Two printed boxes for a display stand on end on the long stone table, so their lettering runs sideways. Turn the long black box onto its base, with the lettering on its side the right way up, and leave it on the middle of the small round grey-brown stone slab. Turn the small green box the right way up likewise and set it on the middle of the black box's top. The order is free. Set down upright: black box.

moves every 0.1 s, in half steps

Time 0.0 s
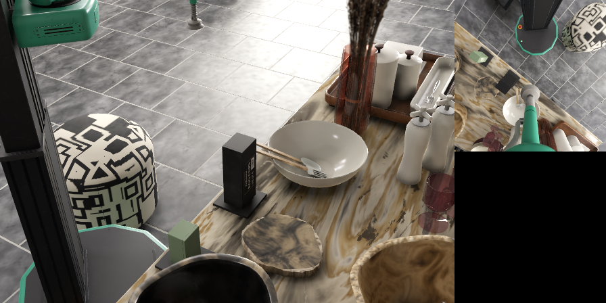C536 R481640575500600500477500597040e419522580

R500500497
R507504493
R515512484500502500500
R531524468500506500500
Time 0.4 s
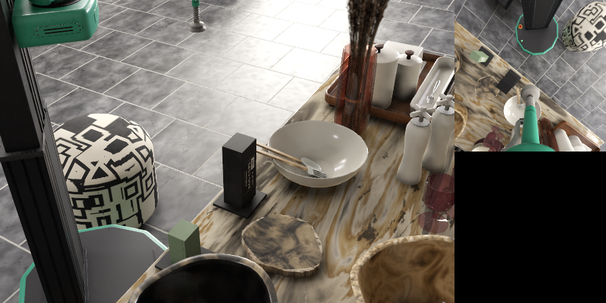C536 R483642573500600500479500598040e421523580

R548538449500508500500
R559548434500510500500
R559550424500510500500
R555550420499510499500
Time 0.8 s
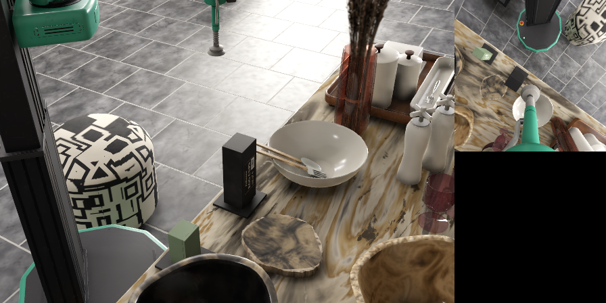C536 R496653558499600501486499599040e436530573

R549548421499510499500
R541544424499510499500
R536538430499508499500
R525530445499506499500
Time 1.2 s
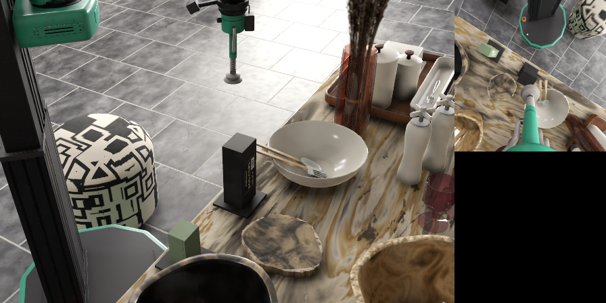C536 R505663542499600501492499600040e448541563

R514518464500504497500
R506508481
hold
hold
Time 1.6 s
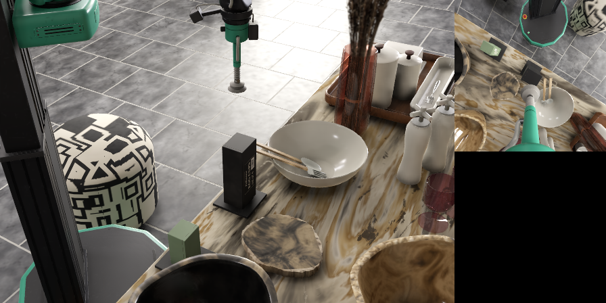C536 R506665538500600501494499600040e450544560

hold
hold
hold
R497496500
hold
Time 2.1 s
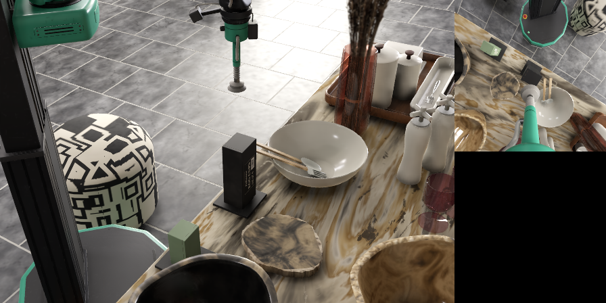C536 R506664538500600501494499600040e450544561

hold
hold
R497504500
R497514500e501514501
R499530499e501530501
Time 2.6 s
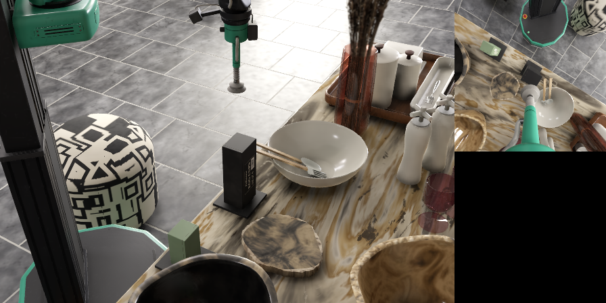C536 R506666538500600500494500600040e450545561

R500542500e503540500
R500546500e503542500
R497540500e501538501
R497536500e499536501
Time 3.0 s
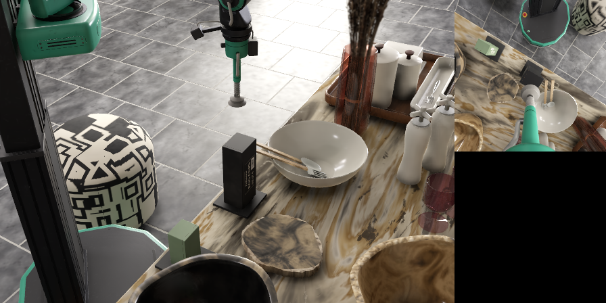C536 R506676539500600501494499600040e451554560

R499534499e499536501
R499536499e500536500
R499532499e499534501
R497534500e499536501
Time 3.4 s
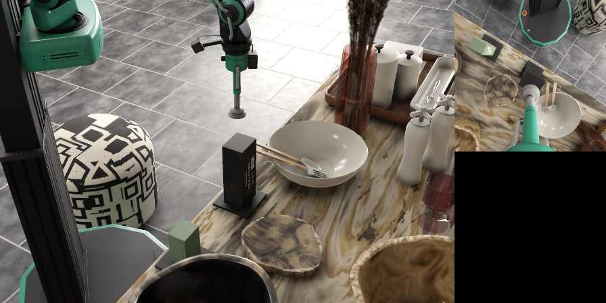C536 R506684538500600501494499600040e450562560

R497538500e500538503
R497536500e501538501
R500532500e499534501
R500522500e495530503
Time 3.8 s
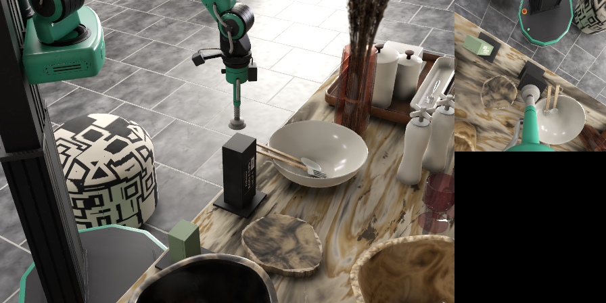C536 R506692538500600501494499600040e450571560

hold
R497500500
hold
hold
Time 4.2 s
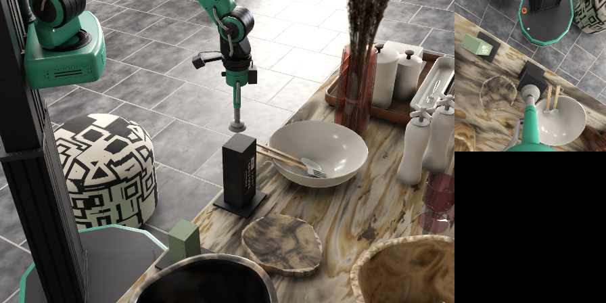C536 R506693539500600501494499600040e450572561

hold
R499514499499500501460
R500530497
R501540499
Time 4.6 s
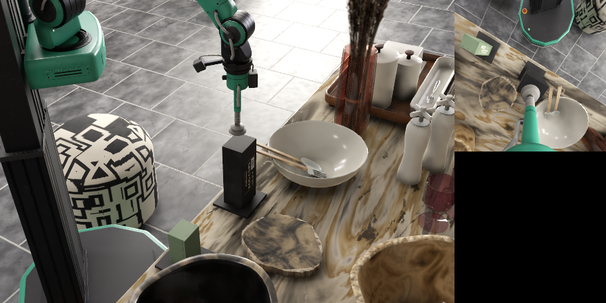C536 R506696538499600500494500600040e451575560

R501542499499500499500
R499534499
R499522499
R499516499
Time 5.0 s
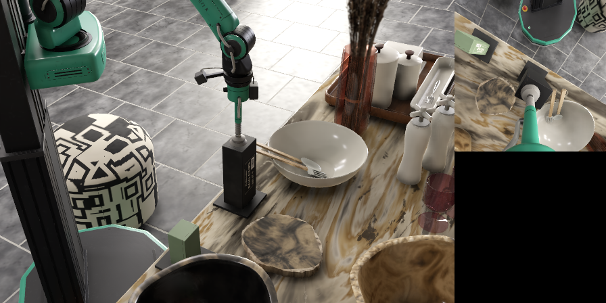C536 R507704538499600499494500600000e454579559

R500508500
R501504499
hold
R505502497
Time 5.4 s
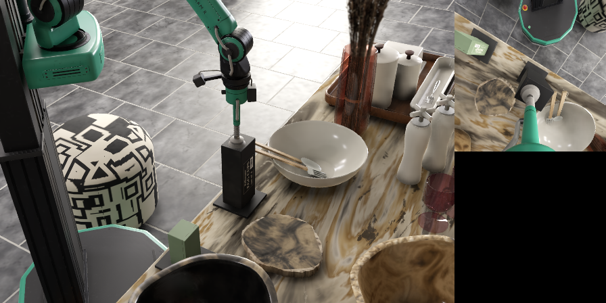C536 R506705538500600499494501600000e455580559

hold
hold
hold
R504502498
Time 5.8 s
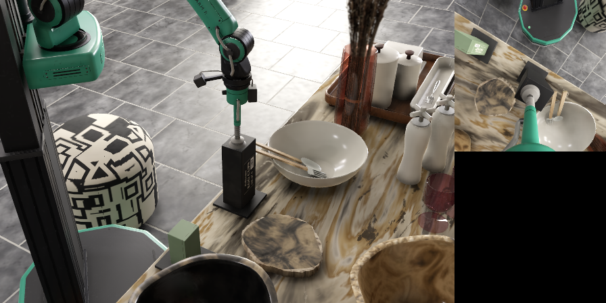C536 R506705538500600499494501600000e455580559

R505502497
hold
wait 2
R504500498
hold
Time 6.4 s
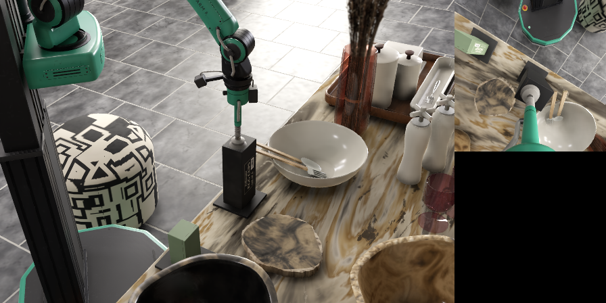C536 R506705538500600499494501600000e456580558

hold
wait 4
R503486500
R503468500
R501448496498496493500
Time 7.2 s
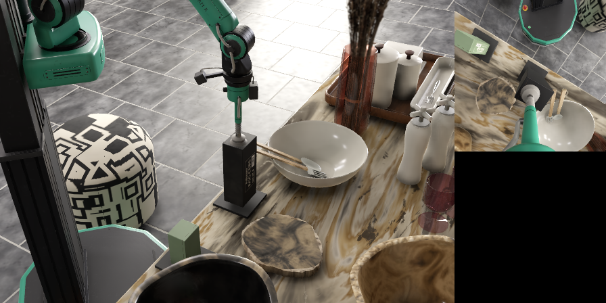C536 R507702538500600499494501600000e454578559

R498440493497488489500
R499454489492482485500
R501476487489476482500
R501492487488474481500
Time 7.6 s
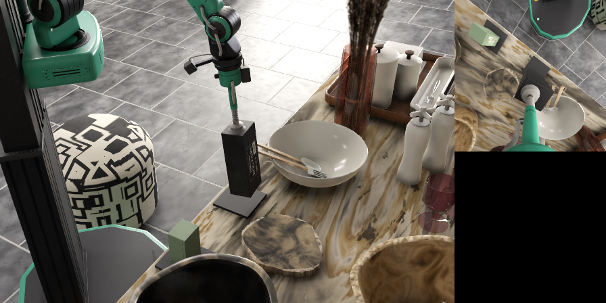C536 R506693536512599494481508598000e446569561

R505498486486474480500
R502502486483474480500
R502502486485476481500
R502502489489484488500
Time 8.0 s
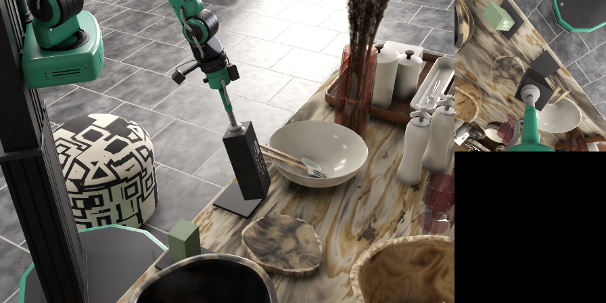C536 R506693534530594486465524591000e441566562

R504502493493492493500
R505504494494494495500
R503504494494494495500
R503502494496494496500
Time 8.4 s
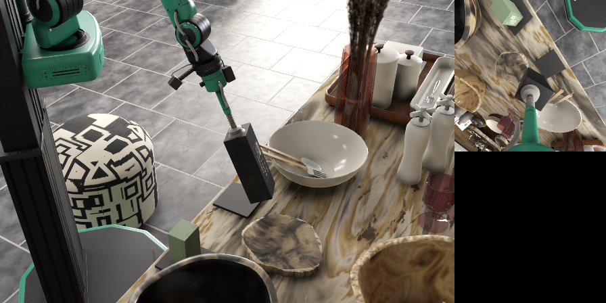C536 R506693532535592483462531587000e441566562

R503500500497494495500
R506500500497492495500
R503502494494492495500
R501506487487488491500
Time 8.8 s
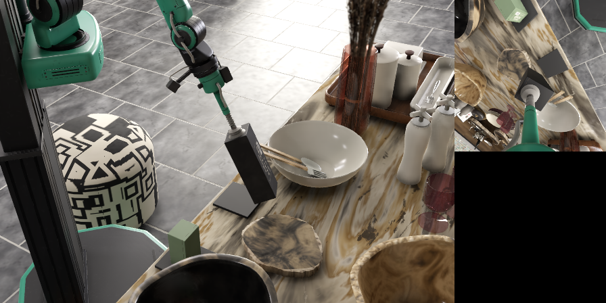C536 R506694532540590482458536583000e441566562

R502510486481484486500
R503512484476482484500
R503514484475480486500
R505514486474480485500
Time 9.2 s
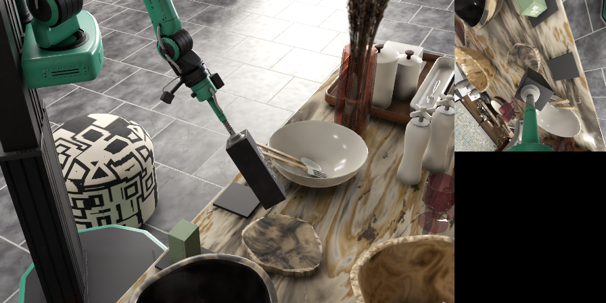C536 R506696529553581473453554569000e442569560

R505516486474480485500
R505518483472482486500
R506518481469482486500
R508520483469484486500
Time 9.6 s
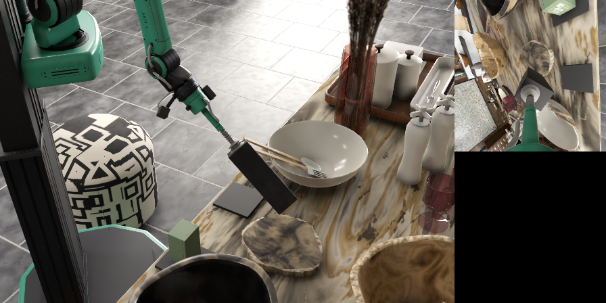C536 R506700526566567465451573548000e446577557

R508520483471484487500
R509520481468486488500
R509522481467488489500
R509524481467488489500
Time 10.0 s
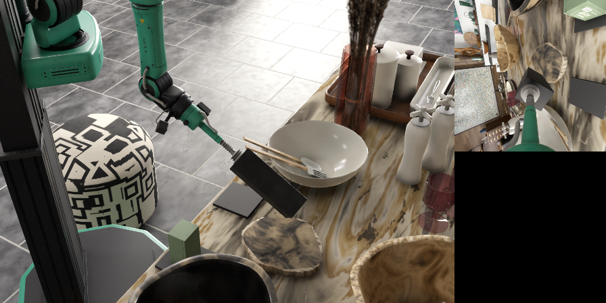C536 R507705522575552458454586524000e452590552

R509524481465490488500
R509524478465492488500
R510524480465492491500
R511526478465494491500
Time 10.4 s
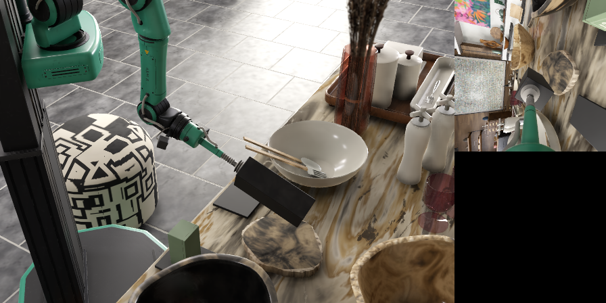C536 R508710518581534453460592496000e456608548

R511530478464494492500
R511532478464496492500e523590477
R513532477464498492500
R513538477464500492500
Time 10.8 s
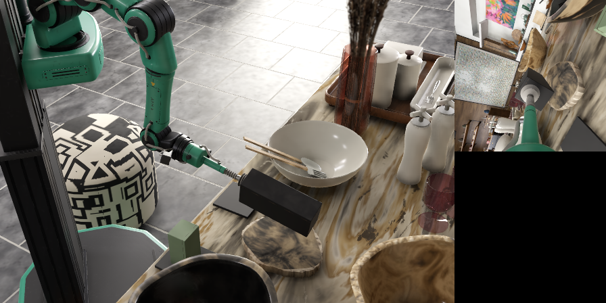C536 R510717513584516449465589470000e459627544

R514538475463500491500
R509552481473500494500
R505564488484500497500
R504556496493500499500
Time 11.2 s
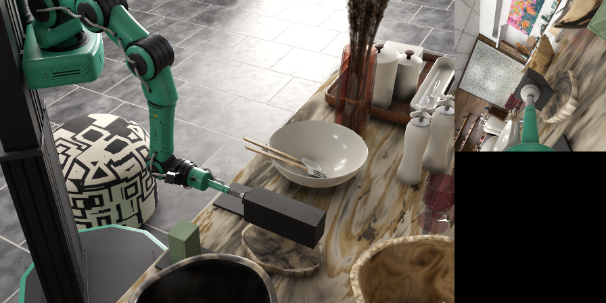C536 R512729509585501447469582452000e456649544

R501538499497500500500
R501518499
hold
hold
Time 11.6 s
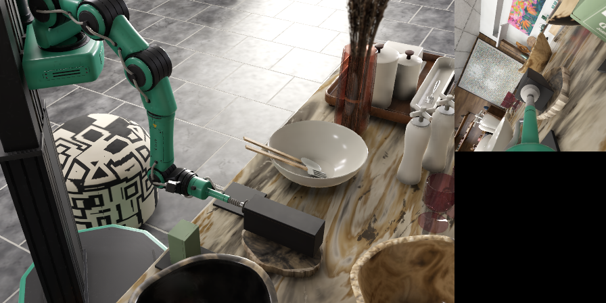C536 R512734509585501447469582451000e454654545

R504500498
hold
R501502496497500497500
R500506494
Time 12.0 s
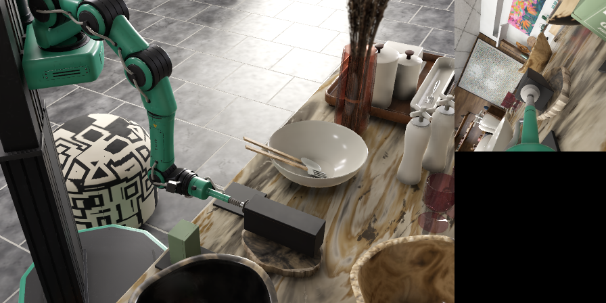C536 R512734509585500447469582451000e454654545

R498508493
R500506494500500497500
R501506496
hold
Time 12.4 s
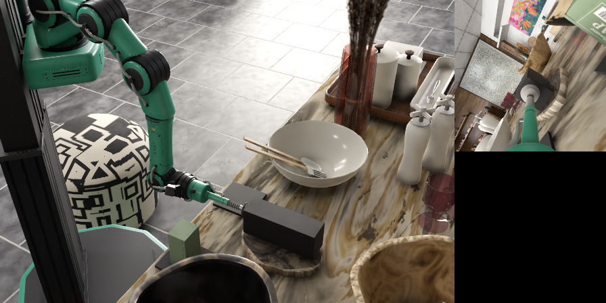C536 R512735508585499447470582451000e453656545

R501504499
R501506499
R501506499
R503504500
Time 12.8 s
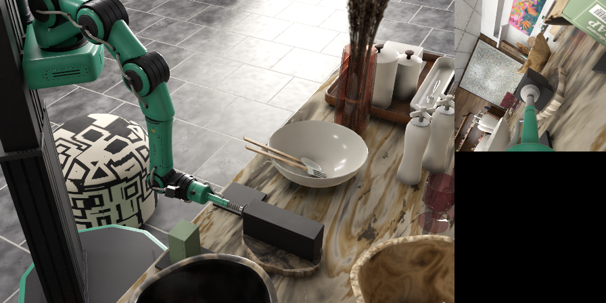C536 R512736508585499447470582451000e453657545

R503504500
R503506500
hold
R501506499
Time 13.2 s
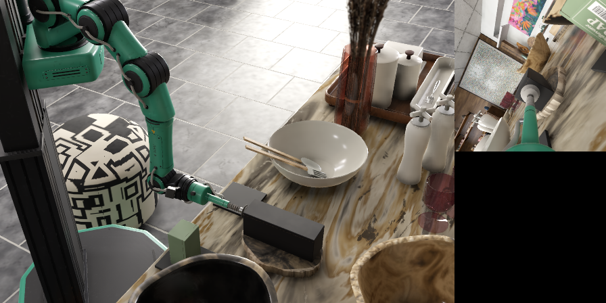C536 R512737508585499447470582451000e453658545

R501508499
R501500499
hold
hold
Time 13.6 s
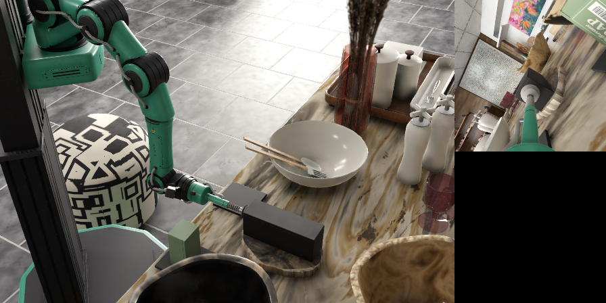C536 R512737508585499447470582451000e453658545

hold
hold
hold
R501502499500500500530
hold
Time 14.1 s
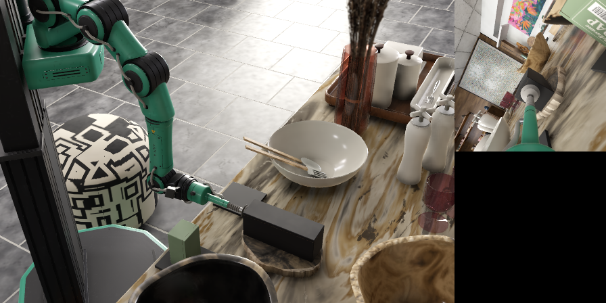C536 R512737508585500447470582451000e453658545

hold
hold
hold
hold
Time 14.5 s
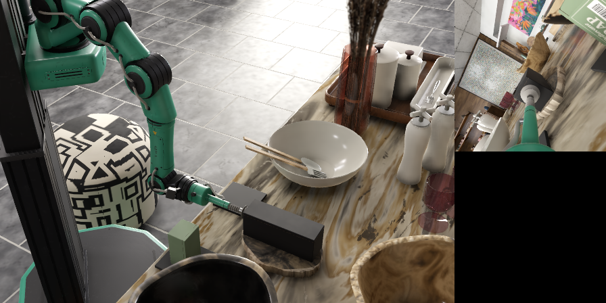C536 R512737508585500447470582451040e453658545

R500498500
hold
hold
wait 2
R497498500
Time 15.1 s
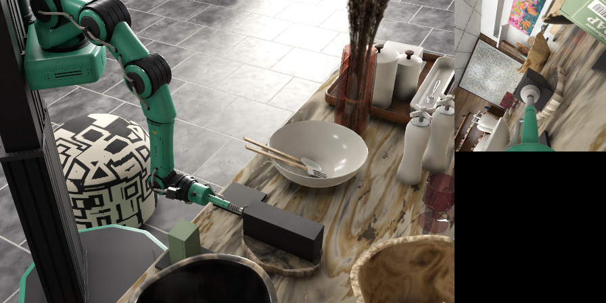C536 R512737508585499447470582451040e453658545

hold
hold
R486496509
R474492514500500503500
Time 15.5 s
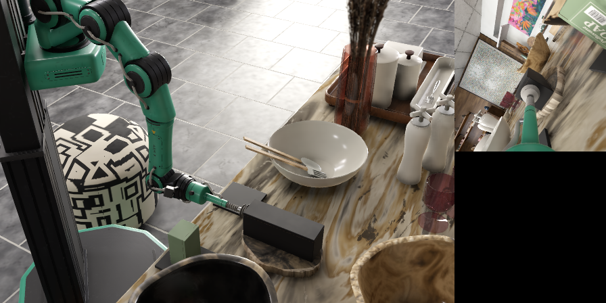C536 R510737509585500447469582451040e452657545

R468480509502502513500
R466464502504504525500
R473454494506504532500
R478454489508504534500
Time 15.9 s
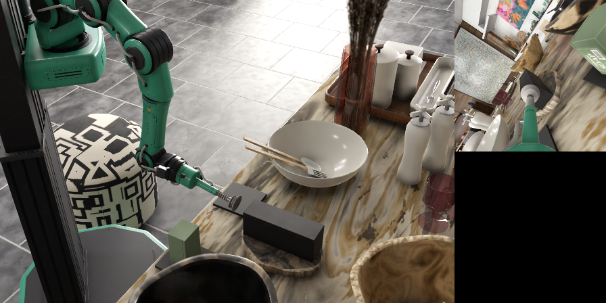C536 R504729509581519445453576455040e455640542

R482456484508502534500
R483456483509502535500
R483456483509502535500
R481462483509502535500
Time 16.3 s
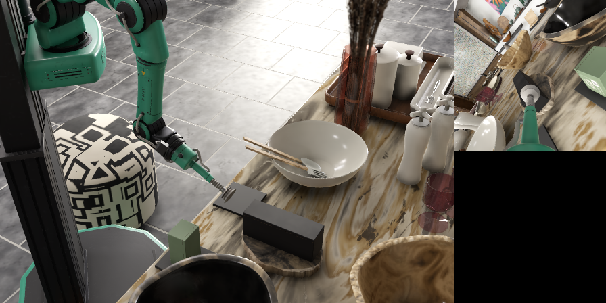C536 R500720505573543446433564461040e454614539

R480466480512500535500
R479472479515500535500
R476476479515500535500
R475480477515500535500
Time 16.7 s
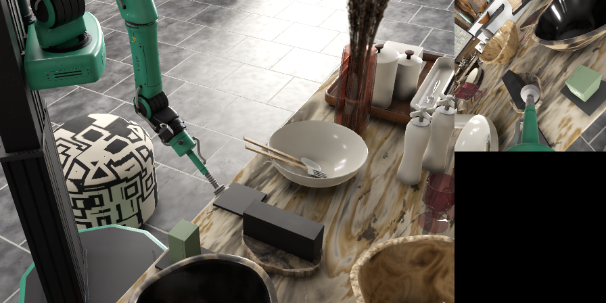C536 R495714500559565452419548467040e448592540

R473484479516500533500
R472486478517502532500
R469490478519500533500
R469494478520500531500
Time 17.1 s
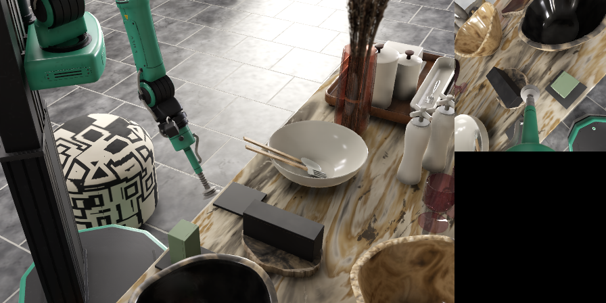C536 R489711495541583462409532472040e441580541

R469496478522500530500
R467498476523500531500
R465500477523500531500
R463502478524500530500
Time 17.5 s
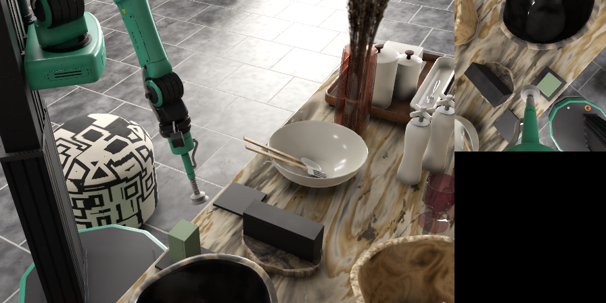C536 R482711490521595477404515476040e438578538

R462502480526500528500
R463504481526498525500
R466506484523498523500
R471512487521500519500
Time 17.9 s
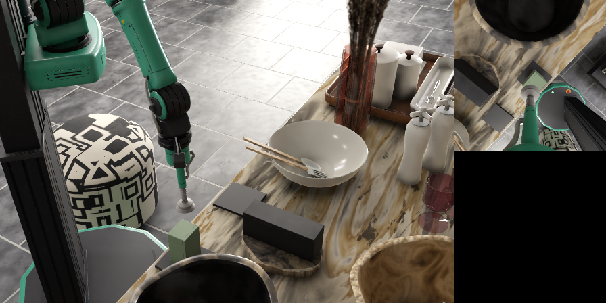C536 R475712486504600496403502476040e438584531

R484518494513500512500
R494520500
R497512503
hold
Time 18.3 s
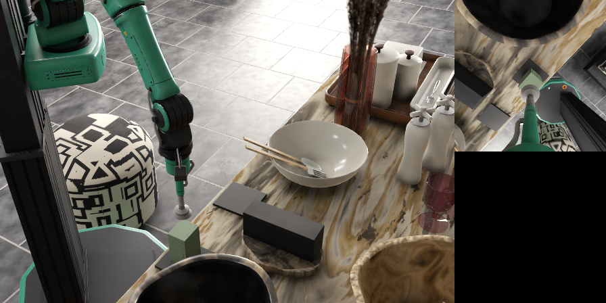C536 R474716485500600500403500476040e439589528

R500500503
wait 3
R499498501
hold
hold
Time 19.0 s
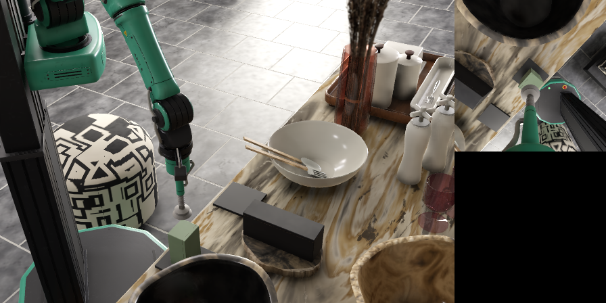C536 R474716486500600500403500476040e439589528

R500512500500500500460
R499528499
R499538499
R500538497
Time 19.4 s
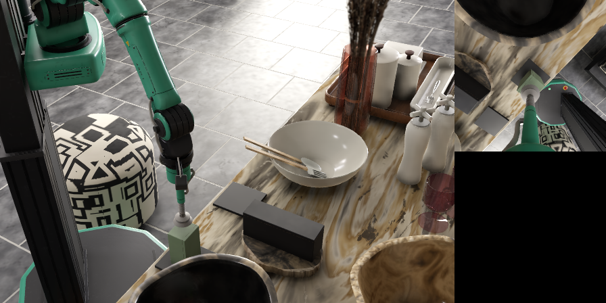C536 R474722485500600500403500476000e440593527

R499532499
R499524501
R499516501
R499510501
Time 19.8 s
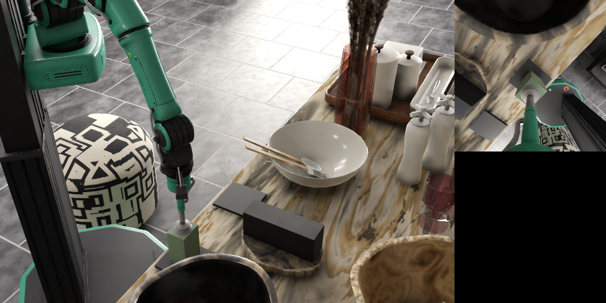C536 R473727485500600500403500476000e441598525

hold
hold
R505502497
hold
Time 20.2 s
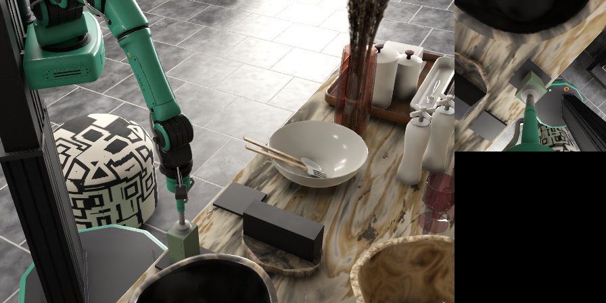C536 R473728485500600500403500476000e441598525

hold
hold
R503500497
R504500496
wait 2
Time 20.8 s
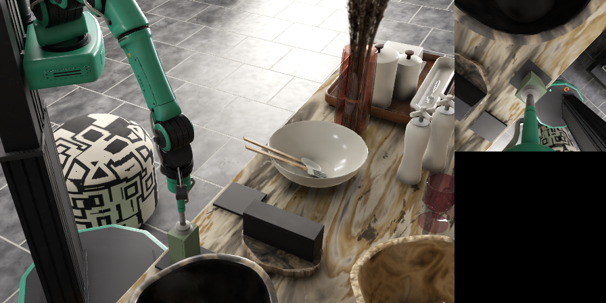C536 R473728485500600500403500476000e442599525

hold
R503486500
R503466500
R508440500496500496500
R514424505490500491500
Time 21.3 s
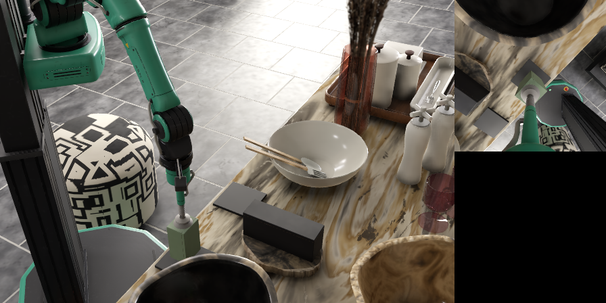C536 R474720485502600498403501476000e440592527

R523434510482500484500
R531456514476500479500
R535474512475500477500
R536482511476500476500
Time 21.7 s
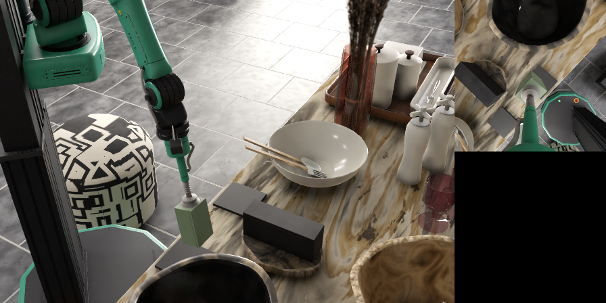C536 R479709488517597481404512475000e437579536

R536488514477500474500
R536490514479500473500
R538494512477500472500
R539496513477498472500
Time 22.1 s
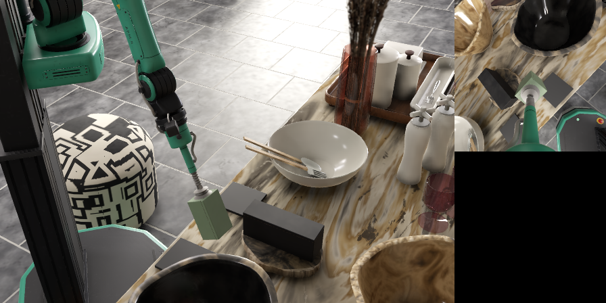C536 R487707491536586464408527472000e438577540

R539500513477498472500
R543500512478498470500
R542502510480498469500
R542504510483496468500
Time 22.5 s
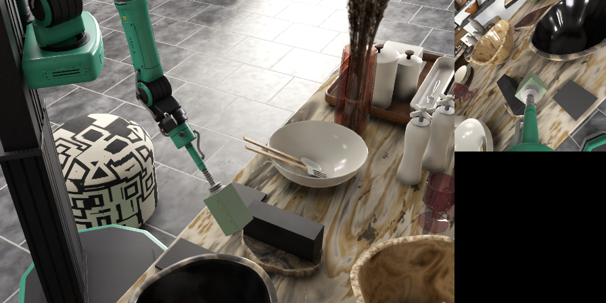C536 R495707494554569451416541465000e443583541

R542508510483496468500
R544508510481496467500
R546510512481496467500
R546512512482496466500
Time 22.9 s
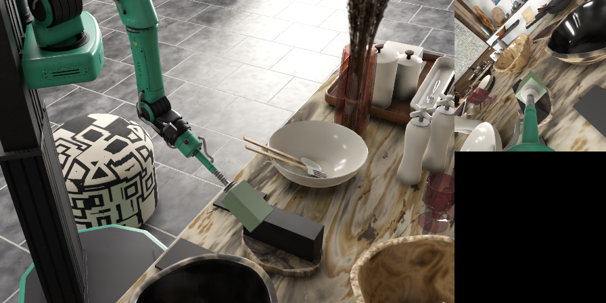C536 R502708497568549446427553457000e450598539

R547514510484494467500
R547516510485494465500
R549516511485494465500
R546520512487492467500
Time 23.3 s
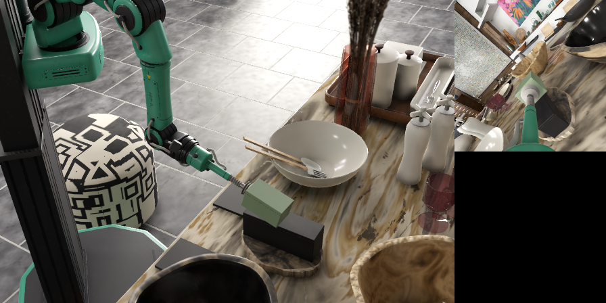C536 R514712500581520444447565446000e456619540

R543522512488492471500
R537524509490494475500
R522526506495498485500
R509526502
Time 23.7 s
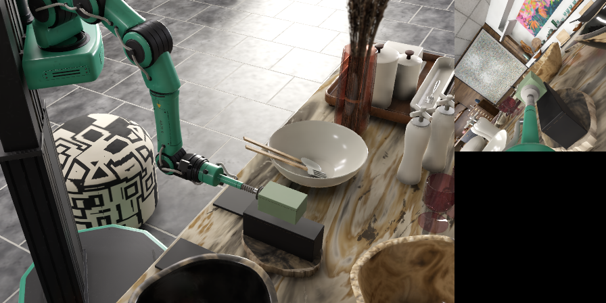C536 R521717502585501447462570439000e457638542

R503516500
hold
hold
hold
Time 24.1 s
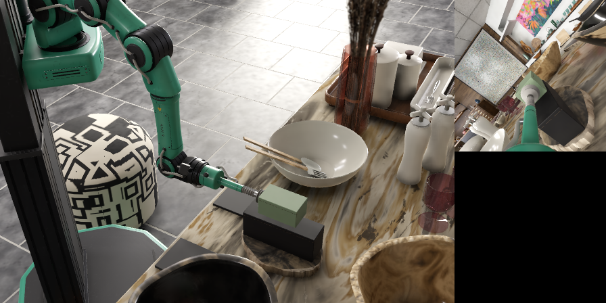C536 R521719502585501447461570440000e457640542

R503500497499500499500
R503502497
R504506498500500497500
R504510498
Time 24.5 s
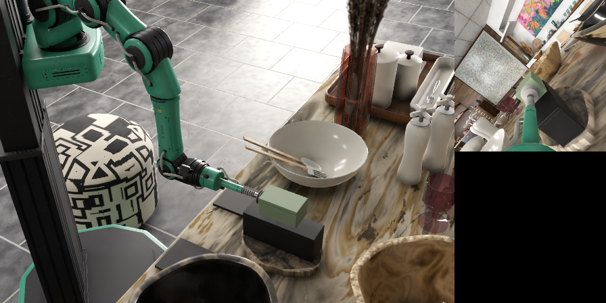C536 R521720502585499447462570439000e456641542

R506510500
R507508498500498497500
R504510498
R503510497
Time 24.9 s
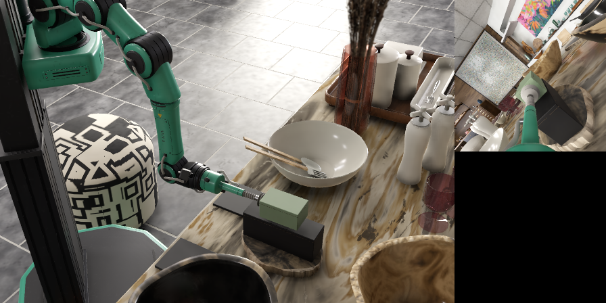C536 R522722502585498448464570439000e456644542

R504508498
R503508500
R503506500
R503506497
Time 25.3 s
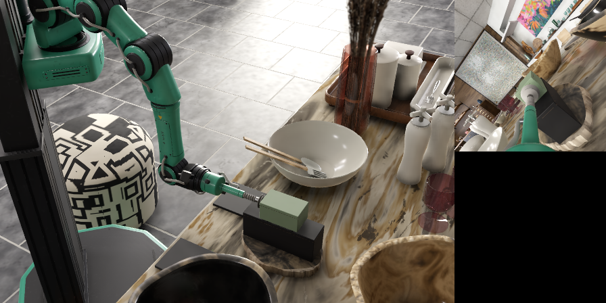C536 R522723502585499448464570439000e456646543

R503506497
R503506497
hold
R501502499
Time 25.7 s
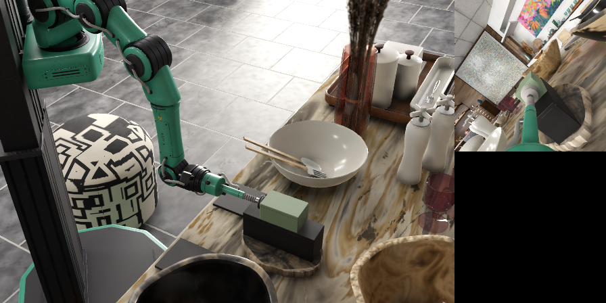C536 R522724502585498448464570439000e456646543

hold
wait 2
R503502500
hold
R503502500501500499530
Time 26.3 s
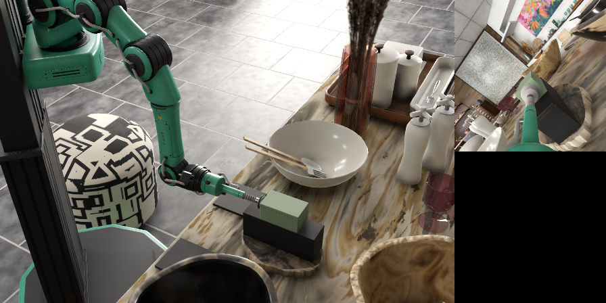C536 R522724502585498448464570439000e456646543

hold
hold
hold
R495496503
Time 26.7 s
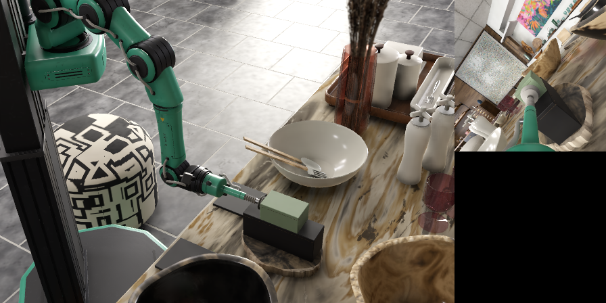C536 R522724502585499448464571439040e456646543

R489494506
R484490509500500500500
R470480519502500504500
R456468525505500507500
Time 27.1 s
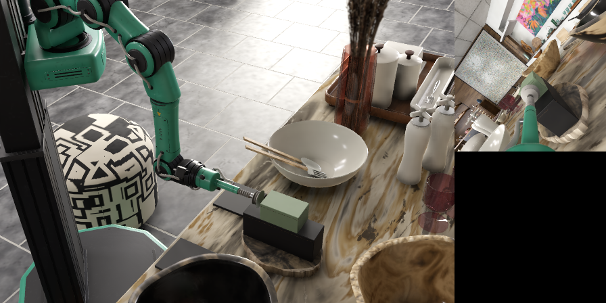C536 R517721505585501448462571440040e456642543

R448454531508500512500
R447446533509500516500
R451448531509500516500
R458456527509500514500
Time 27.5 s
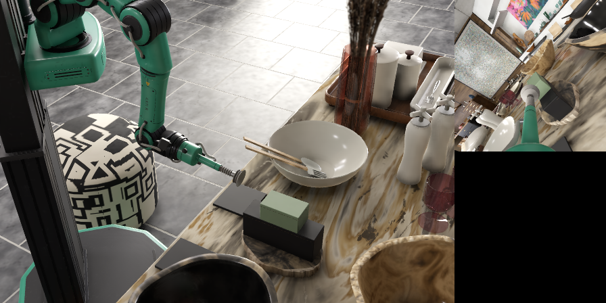C536 R506710512584515448454570445040e455622542

R473468519506500508500
R484480509503500505500
R493492505
hold
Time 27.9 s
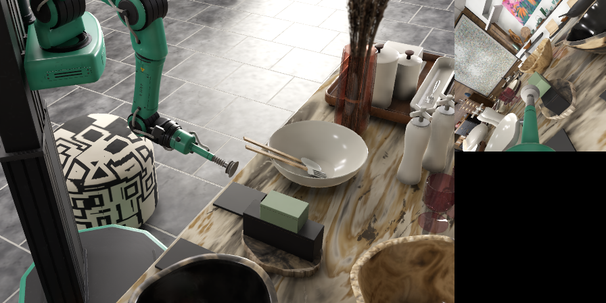C536 R503707514583520449451569447040e454614543

R500498500
hold
hold
hold
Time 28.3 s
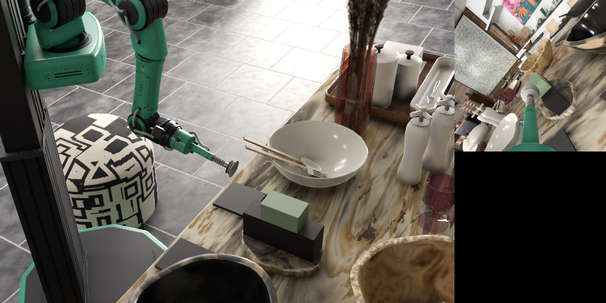C536 R503706514583520448451569447040e454614543

hold
hold
hold
hold
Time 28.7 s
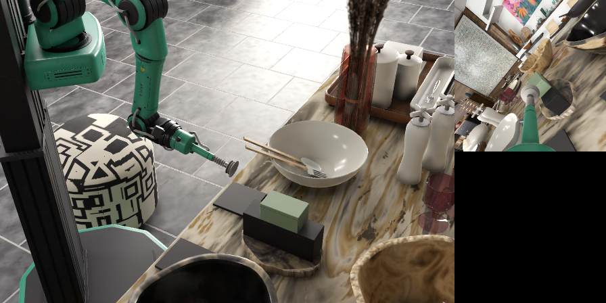C536 R503706514583519448451569447040e454614543

done
